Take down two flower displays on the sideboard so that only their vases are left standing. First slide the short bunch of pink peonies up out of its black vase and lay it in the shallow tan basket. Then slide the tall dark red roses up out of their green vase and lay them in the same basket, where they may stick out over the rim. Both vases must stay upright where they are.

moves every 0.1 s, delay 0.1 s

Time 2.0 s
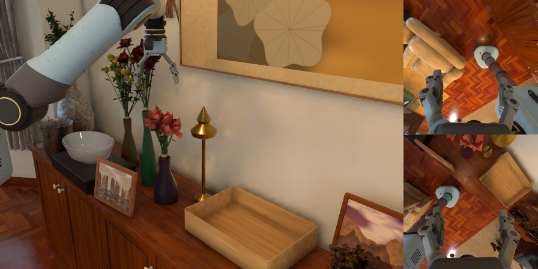C520 R465564535500600500600500495104e461505456 L256565517500600499600500495104e227489446

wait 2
R502504501
R504510502501501500500
R507517503502501499500
R510523505502501499500
R511530506503502499500
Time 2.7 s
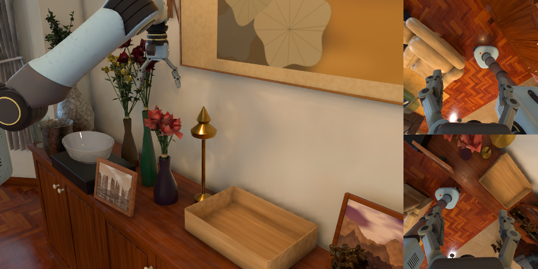C520 R467569536501600502600499494104e463507457 L255565517500600499600500495104e227489446

R512537508504502499500
R511544509505502499500
R510549511506502499500
R507554512508503499500
R505557514509503499500
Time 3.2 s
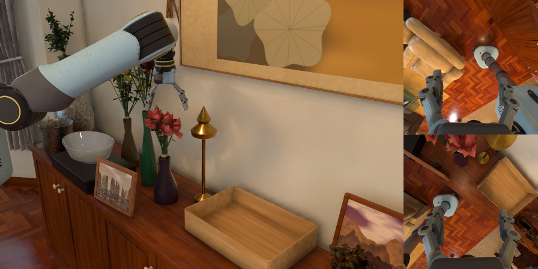C520 R473590541502600509599499490104e472522457 L256565517500600499600500495104e227489446

R502560515511502499500
R500561517513502499500
R497560520516503499500
R496557521518504498500
R494551522519504497500
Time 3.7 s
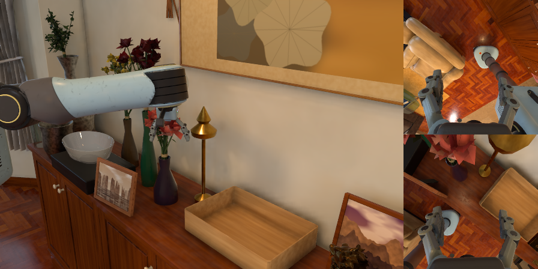C520 R473620550504595530599500485104e480549455 L256565517500600499600500495104e227489446

R493545522520504497500
R492537521521504496500
R491531520521505496500
R491524518521504495500
R491518516521504495500
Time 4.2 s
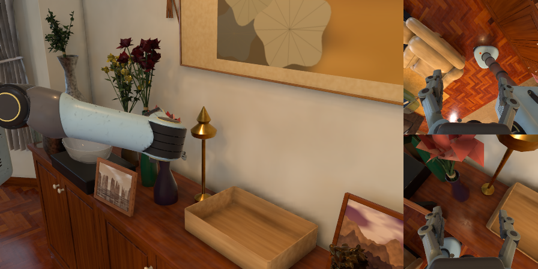C520 R470640561513579560597501477104e479580450 L256565517500600499600500495104e227489446

R491513513520503495500
R491509510520503494500
R491505507519503494500
R490503504517502493500
R489500502515501493500
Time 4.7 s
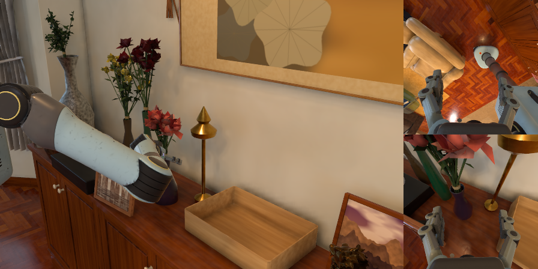C520 R465645567523553581596501472104e469604443 L256565517500600499600500495104e227489446

R489500500514501493500
R488498499513501494500
R487498499512500495500
R487498498510499495500
R488499497509499495500
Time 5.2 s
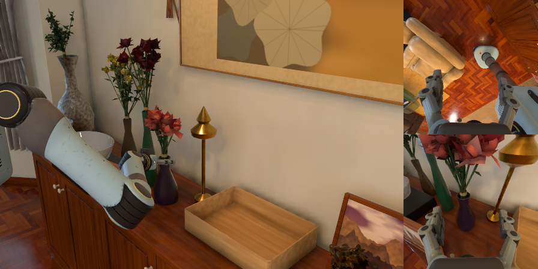C520 R460644567529531591595497470104e458618436 L256565517500600499600500495104e227489446

R489498497507500496500
R490498497506500497500
R491498498505499497500
R493499498504499497500
R495499499
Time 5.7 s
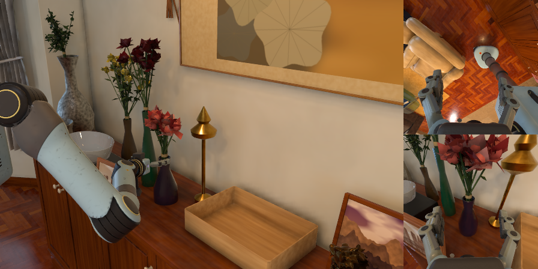C520 R454643565530519594595494471104e450624433 L256565517500600499600500495104e227489446

hold
hold
R500500500
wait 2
R503499513501500500481
R507500528501500500473
R512502544
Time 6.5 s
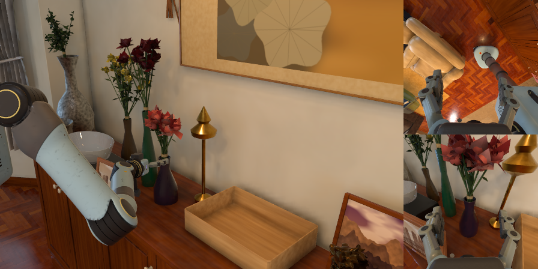C520 R454643566530517594595494471104e448626433 L256565517500600499600500495104e227489446

R515504551500500500465
R516505551
R514505545500500500460
R511505534500501500460
R508503524500501500460
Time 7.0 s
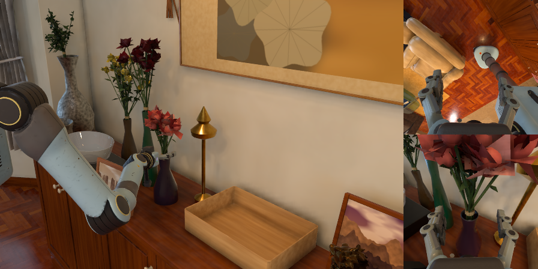C520 R460645590530517594595494471093e439634456 L256565518500600499600500495104e227489446

R506503515500500500472
R504502510
R502501505
hold
hold
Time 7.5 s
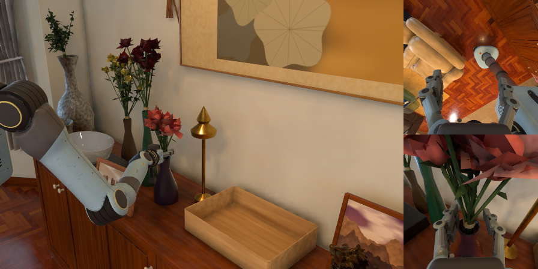C520 R463647598530517594595493471052e436635465 L256565517500600499600500495104e227489446

R500499499500500500467
hold
hold
hold
hold
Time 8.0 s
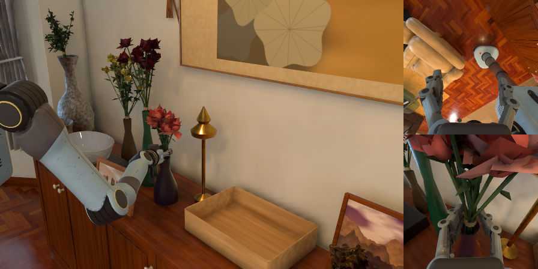C520 R463646598530517594595494471028e436635464 L256565517500600499600500495104e227489446

hold
R501498500
R501492500
R501483500499500499490
R500474499
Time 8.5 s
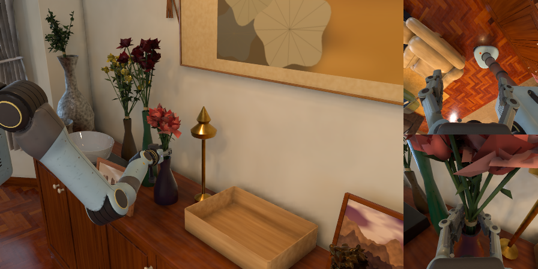C520 R463646599530517594595494471026e437635465 L256565517500600499600500495104e227489446

R501468499500500500500
R503460498502500501500
R505453497503500502500
R508449495503500504500
R511449494503500504500
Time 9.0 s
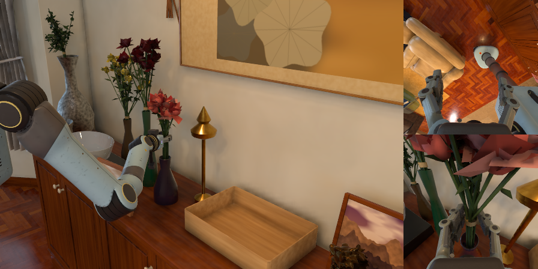C520 R464629598529516594596497471025e444630464 L255565518500600499600500495104e227489446

R512449493503500504500
R511450493503501504500
R509452494
R506456497501500501500
R503465499
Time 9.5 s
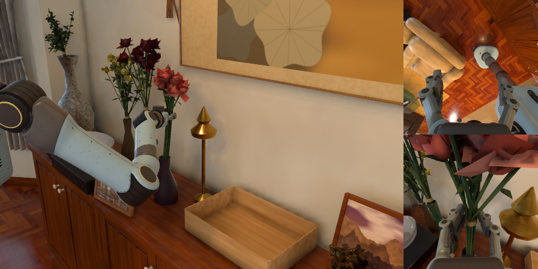C520 R469602594528514595595507470025e462614463 L256565517500600499600500495104e227489446

R502475499
R501487499
hold
hold
hold
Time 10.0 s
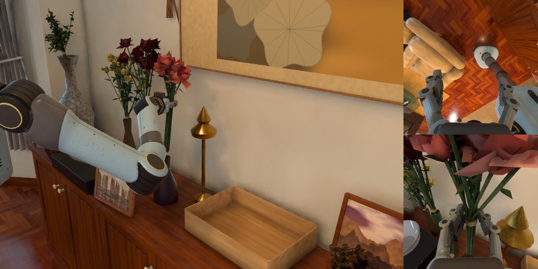C520 R470593594528514595595507471025e464610464 L256565517500600499600500495104e227489446

R502506492498500496500
R505513484495501491500
R507521476492501486500
R508526473490501485500
R508530472489500484500
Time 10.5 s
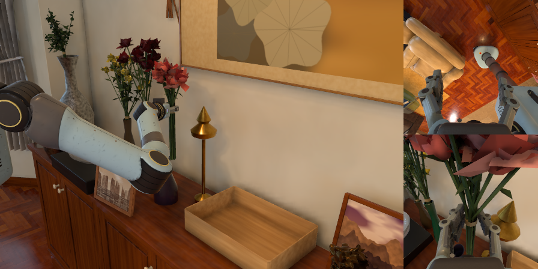C520 R473601586532517593595488470025e470603455 L256565517500600499600500495104e227489446

R508532473489500484500
R508534473489500483500
R509536472488500483500
R509538470488500484500
R510539469488500485500
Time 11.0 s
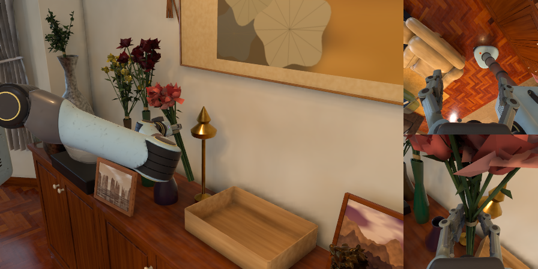C520 R477616573538523590587459474025e475592446 L256565517500600499600500495104e227489446

R512542468488499485500
R514545467487499485500
R516546466487498487500
R519545466487498489500
R523544468486498491500
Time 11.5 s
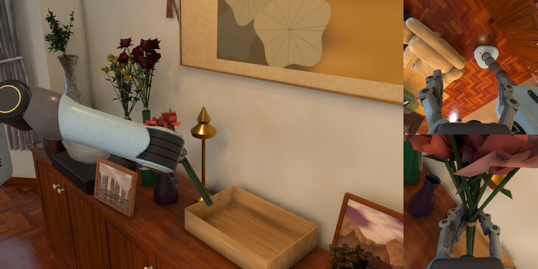C520 R483638557542531585574434487025e477584441 L256565517500600499600500495104e227489446

R527543470485499492500
R533540473484500495500
R537537476483501497500
R537532481483501500500
R533526485484502502500
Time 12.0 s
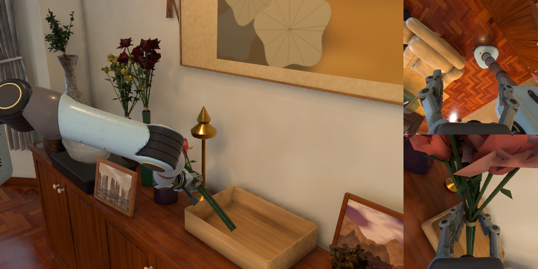C520 R499659544545548575567426508025e478582438 L256565517500600499600500495104e227489446

R527519488486502503500
R522514490488502504500
R519510492490501504500
R518506494492501505500
R517504494493502505500
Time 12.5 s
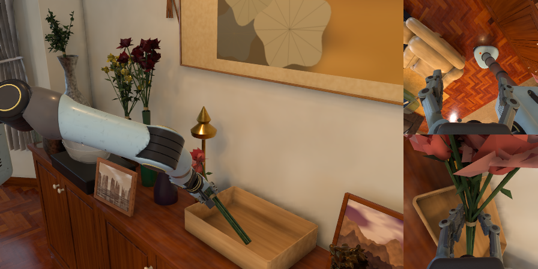C520 R511668539543567561571433522025e478583439 L256565517500600499600500495104e227489446

R516502495493502505500
R515501495494503505500
R515499496494503506500
R516498495495503506500
R517497495495503507500
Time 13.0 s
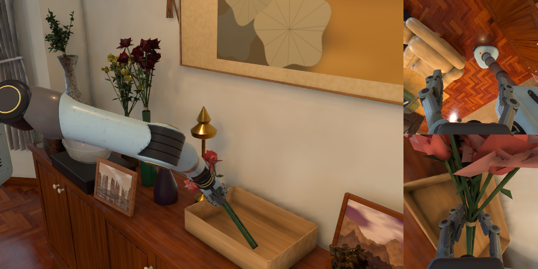C520 R519669536538577551578444526025e478582442 L256565517500600499600500495104e227489446

R519496493494504508500
R520495491493505509500
R523496487492505510500
R525499482492506510500
R525503478491506511500
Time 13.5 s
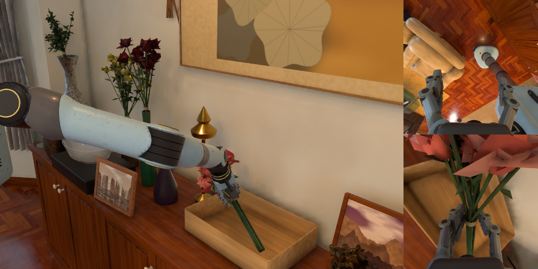C520 R529668531528588538588461527026e478584445 L256565517500600499600500495104e227489446

R524509475491506510500
R518517479491505508500
R511524485491503504500
R504528493492502500500
R501528497493501497500
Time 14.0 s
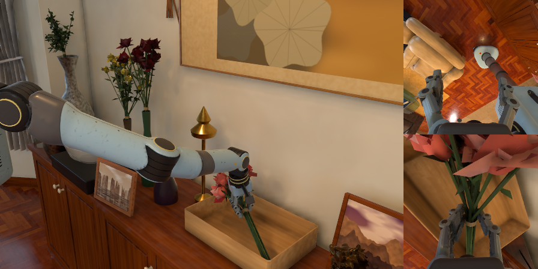C520 R538677522516596521594478525026e472599458 L256565517500600499600500495104e227489446

R501525499494500496500
R502522499495500496500
R502517498496500497500
R501513497497500499500
R501507498
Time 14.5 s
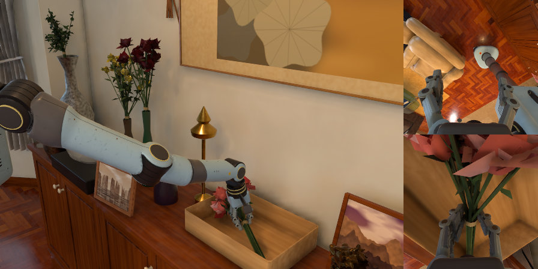C520 R538687522520597514593477527026e467604466 L256565518500600499600500495104e227489446

hold
hold
R500501499
hold
R500501499498500499529
hold
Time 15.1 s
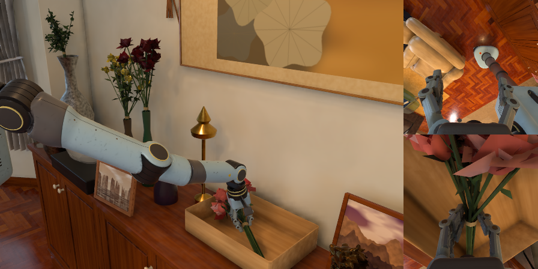C520 R538688522520597514594477527026e467605469 L256565517500600499600500495104e227489446

hold
hold
hold
hold
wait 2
R500487500501500500500
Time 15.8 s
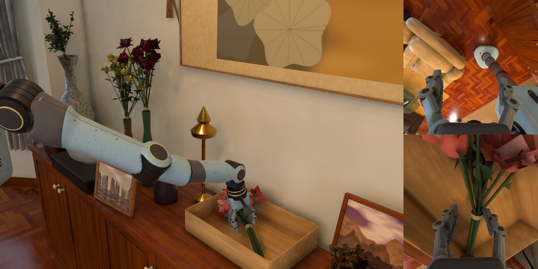C520 R538688522520597513593477527055e467605469 L256565517500600499600500495104e227489446

R500474501502500501500
R499457501502500501500
R497449503502501501500
R493444510502502500500
R486447517503503499500
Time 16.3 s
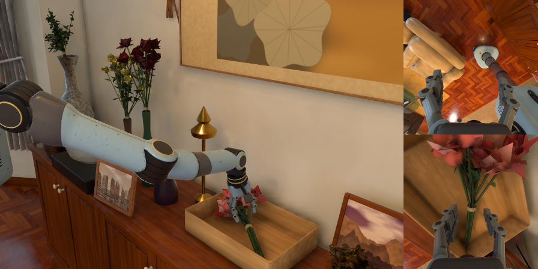C520 R538673522521597514594476526055e472598458 L256565517500600499600500495104e227489446

R478453525505504499500
R470461531506505499515
R464471536508505499500
R460479538510505499500
R458485538512504499500
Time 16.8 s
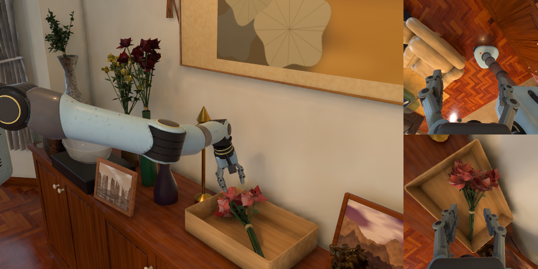C520 R527652534525594521594471516055e478582451 L256565517500600499600500495104e227489446

R456488538513504499500
R454491537514503499500
R452492536515503499500
R452492534515503499500
R452492533516503499500
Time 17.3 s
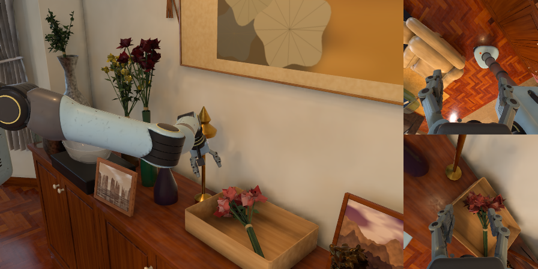C520 R505646552531587539594466502070e477587451 L256565517500600499600500495104e227489446

R452492532517502499500
R452491532518502499500
R453488532519502499500
R454487533520502498500
R456484534520502498500
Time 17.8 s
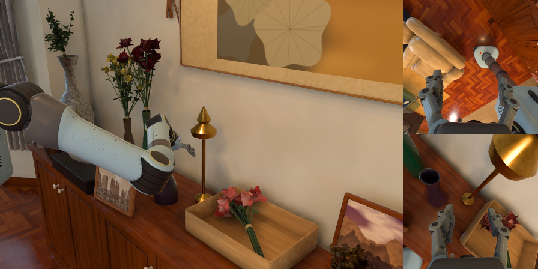C520 R481641569535571561593466487070e468607454 L256565517500600499600500495104e227489446

R459483535520502498500
R461480536520502498500
R462479536520503498500
R462477537520503498500
R462476537519503498500
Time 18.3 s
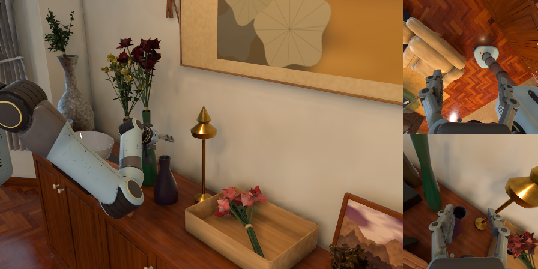C520 R461631586540546580591470472070e444630465 L256565517500600499600500495104e227489446

R463476535518502498500
R465476533517502498500
R468478531516502498500
R470478529515502498500
R472480525513501498500
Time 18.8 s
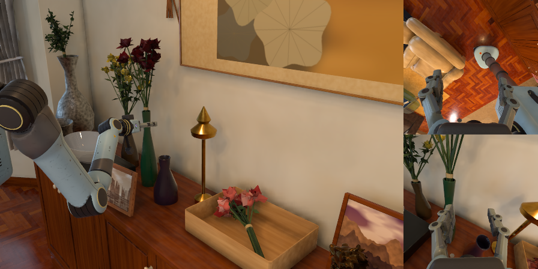C520 R443618604545519587589478459070e416639479 L256565517500600499600500495104e227489446

R475482522511500498500
R478485519509500499500
R482486516507500499500
R489492509504500499500
hold
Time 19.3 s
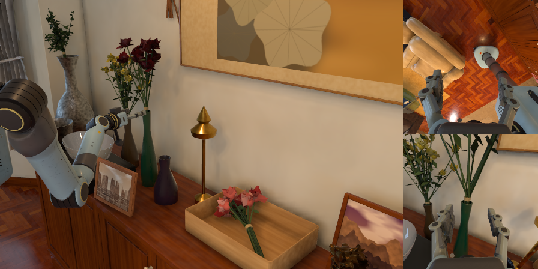C520 R431609615547501588587484454070e401637489 L256565517500600499600500495104e227489446

hold
hold
hold
hold
R505497513
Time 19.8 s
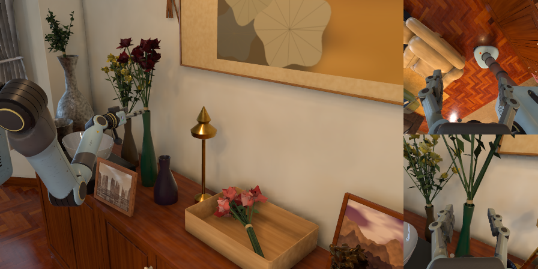C520 R430608615547500588587484454070e400637489 L256565517500600499600500495104e227489446

R511494525500500501494
R517493536
R519497537500500500490
R517499531
R512499522500499500494
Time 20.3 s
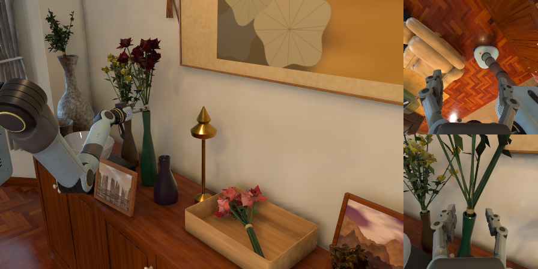C520 R435606628547500588587485454058e404630500 L256565518500600499600500495104e227489446

R508499514
R505499509
R503500505
hold
hold
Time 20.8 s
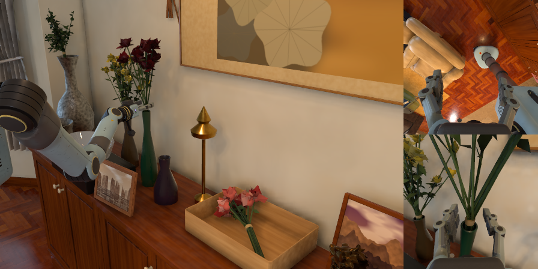C520 R439606636546499589588485454052e407625506 L256565517500600499600500495104e227489446

R500499499500500500461
hold
hold
hold
hold
hold
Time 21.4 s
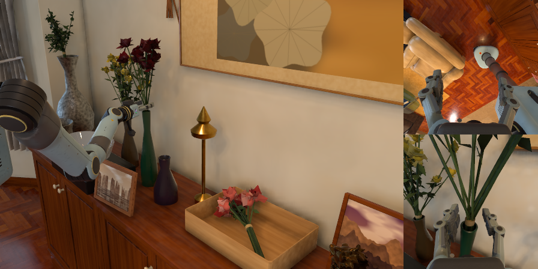C520 R439606636546500589588485455046e407625506 L256565518500600499600500495104e227489446

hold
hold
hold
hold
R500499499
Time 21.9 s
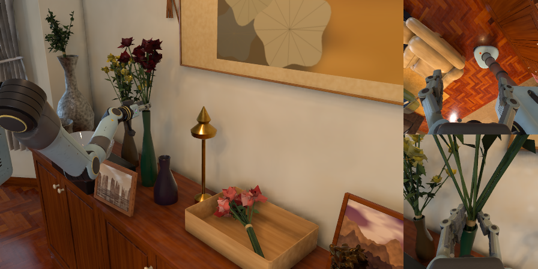C520 R439606636546500589588485454021e407625507 L256565517500600499600500495104e227489446

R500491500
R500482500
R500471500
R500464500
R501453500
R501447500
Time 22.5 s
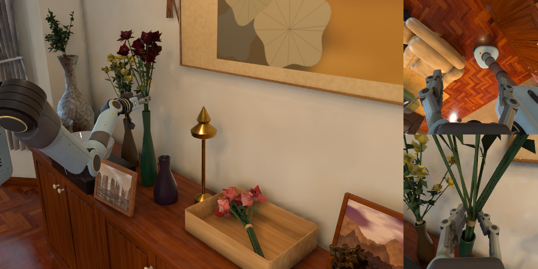C520 R439596636546500589588484455022e407622509 L256565517500600499600500495104e227489446

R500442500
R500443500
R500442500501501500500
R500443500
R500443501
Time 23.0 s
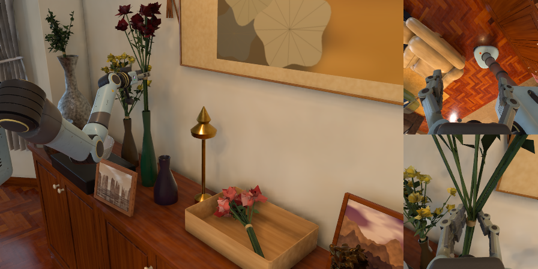C520 R439569636546500589588484454023e408613517 L256565517500600499600500495104e227489446

R500443501
R501443500
R500442499
R500442500
R500443500501500501490
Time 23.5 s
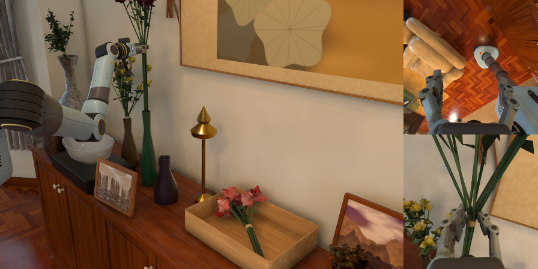C520 R439541636547500589587484454021e408597527 L256565518500600499600500495104e227489446

R500446500
R500451499
R500461499
R500473499
R500486500
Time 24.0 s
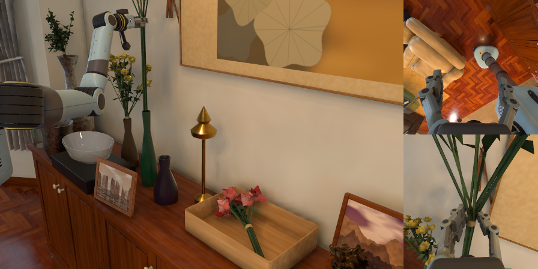C520 R439515636546500589588485454020e408578534 L256565517500600499600500495104e227489446

hold
hold
R500500499
hold
R501503494500501502500
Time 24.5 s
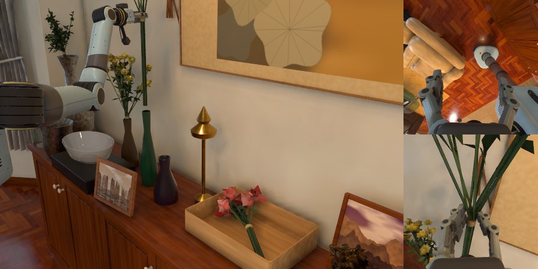C520 R439512636546500589588485454020e408575534 L256565518500600499600500495104e227489446

R502511485500503507500
R505520475501505512500
R507528467502507515500
R510534462502508516500
R512537460502509517500
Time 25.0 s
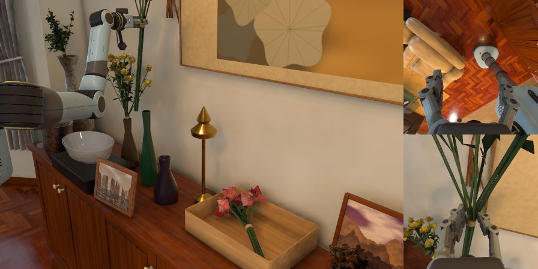C520 R441519627551505586586498449020e408583532 L255565518500600499600500495104e227489446

R514539459502510517500
R515540460502510516500
R515541461502510515500
R516541461502510515500
R516542461501510515500
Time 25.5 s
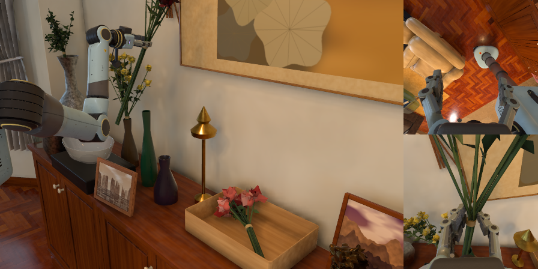C520 R447539607560517578574524438020e413601524 L256565517500600499600500495104e227489446

R517542462501510514500
R517543462501510514500
R517543463501511514500
R518544463501511515500
R518544465500511515500
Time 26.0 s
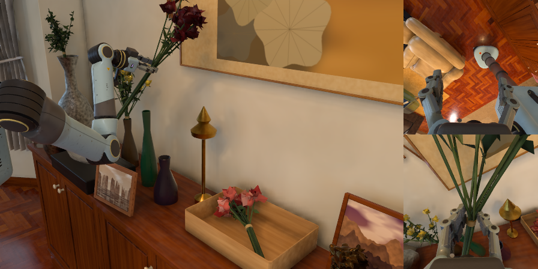C520 R455561589566530568554543428020e423614511 L256565517500600499600500495104e227489446

R518545465500511515500
R518546466499512515500
R519546467499512515500
R519546468498512515500
R520545469497511515500
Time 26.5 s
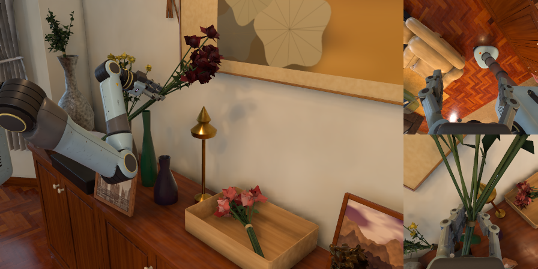C520 R464584572568548556527555421020e440620493 L256565517500600499600500495104e227489446

R520544471496511515500
R520543474496511516500
R520543476495511516500
R522542478494510517500
R524541480494509517500
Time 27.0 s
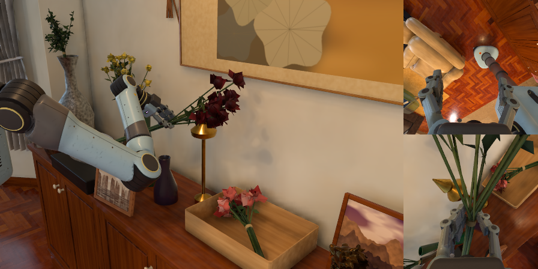C520 R474606559562568540496553416020e460612473 L256565517500600499600500495104e227489446

R526540481494508517500
R527540481494508517500
R528540481494507517500
R530540480495506517500
R532539480496504517500
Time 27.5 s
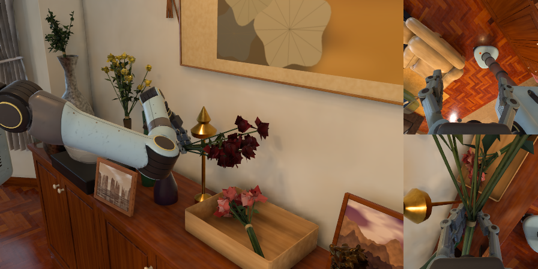C520 R487628550543587524469539413020e474595458 L256565517500600499600500495104e227489446

R535537480497503517500
R535535481498501515500
R534534482500500513500
R532532483501499510500
R529531484502499508500
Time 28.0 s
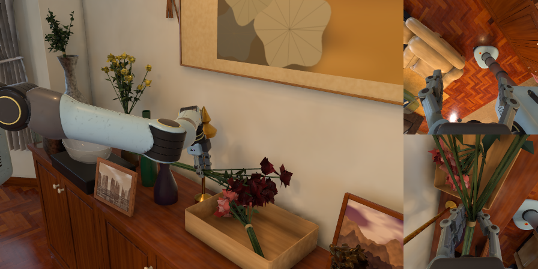C520 R504647540516597518457524413020e478583452 L256565517500600499600500495104e227489446

R523531486502499505500
R516532490501499503500
R507531495
R500529499
R499525500
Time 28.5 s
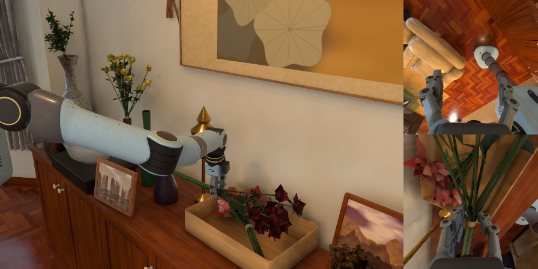C520 R514664535505598521456521413020e475592453 L256565517500600499600500495104e227489446

R499521499
R500515499
hold
hold
hold
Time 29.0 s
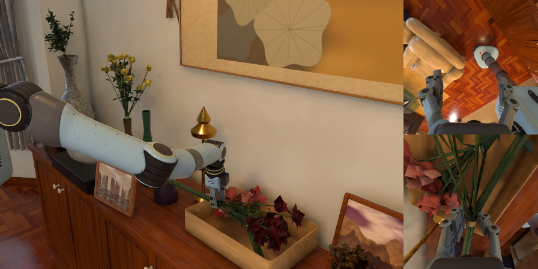C520 R514673534506598521456521413020e472600455 L256565517500600499600500495104e227489446

hold
hold
R500504500500500499500
R499508501501500498500
R498511501501499498500
R498510501501499499500
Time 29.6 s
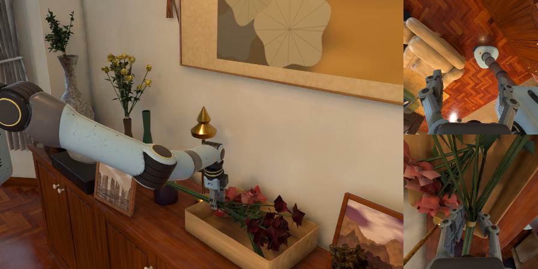C520 R514675535509597521456523413020e471601454 L256565517500600499600500495104e227489446

R499507501
hold
hold
R499500500
hold
hold
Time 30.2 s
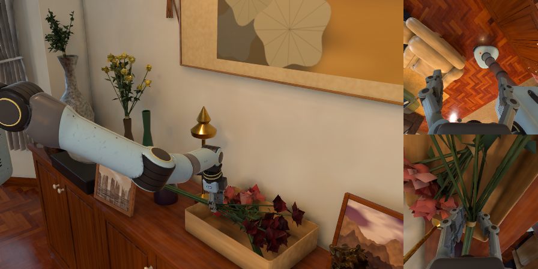C520 R514677535510597522457524413020e470602454 L256565517500600499600500495104e227489446

R499500501500499501525
hold
hold
hold
hold
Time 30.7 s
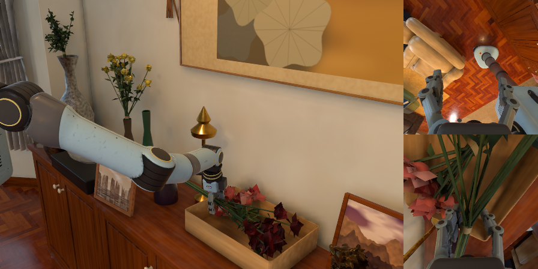C520 R513677535508597522457523413046e470603455 L256565517500600499600500495104e227489446

hold
R501496500
R501489500
R500480501
R499473502
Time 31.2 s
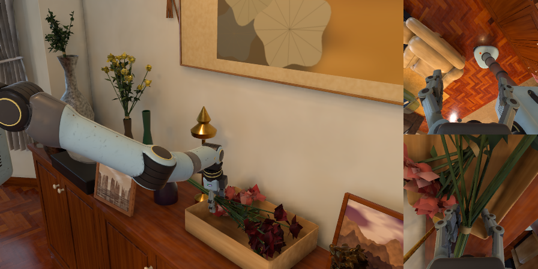C520 R514675535509597522457523413045e471601454 L256565518500600499600500495104e227489446

R499466504
R500460506
R501457508500500500500
R501457511
R500463511
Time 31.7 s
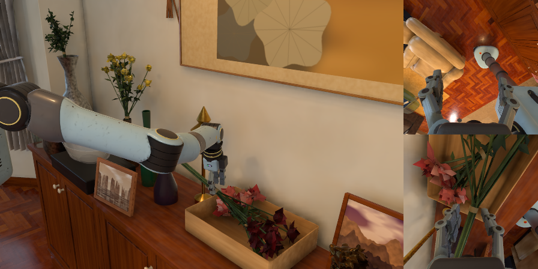C520 R514656538509597522457524413045e476589453 L256565517500600499600500495104e227489446

R500472509
R500483506
hold
hold
R500500500
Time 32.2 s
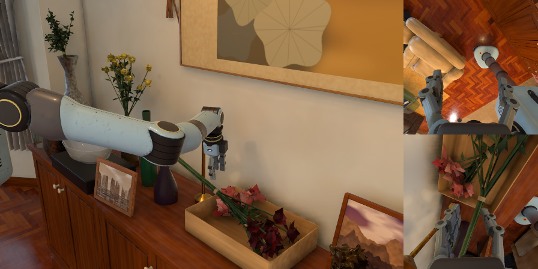C520 R514646541509597522457523413045e477585455 L256565517500600499600500495104e227489446

hold
R500498500
R502491500
R504483500
R507473500
R507468499
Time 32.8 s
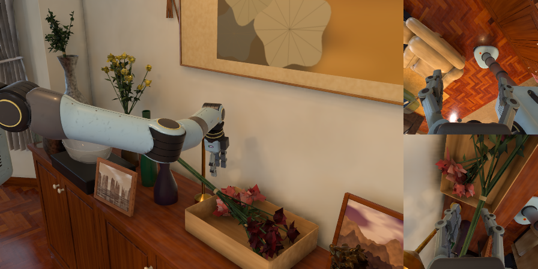C520 R515642541509597522457524413045e478584455 L256565517500600499600500495104e227489446

R507471499
R505479499
R503489500
R501496500
hold
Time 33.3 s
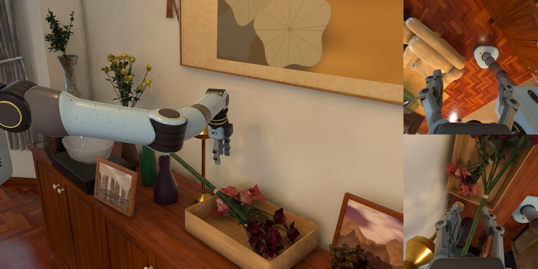C520 R518631541509597522457524413045e479577456 L256565517500600499600500495104e227489446

hold
hold
hold
hold
hold
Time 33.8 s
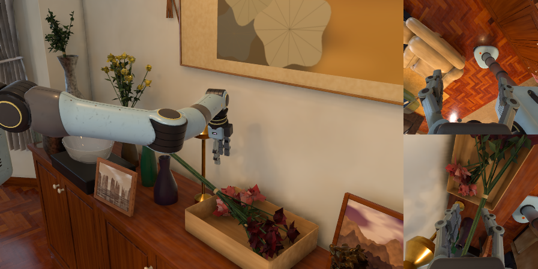C520 R518631541509597522457524413045e479578456 L256565517500600499600500495104e227489446

hold
hold
hold
hold
hold
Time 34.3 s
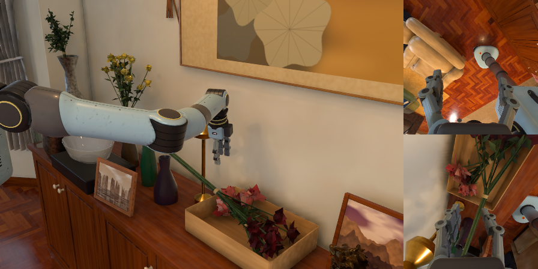C520 R518631541509597522457524413045e479578456 L256565517500600499600500495104e227489446

done
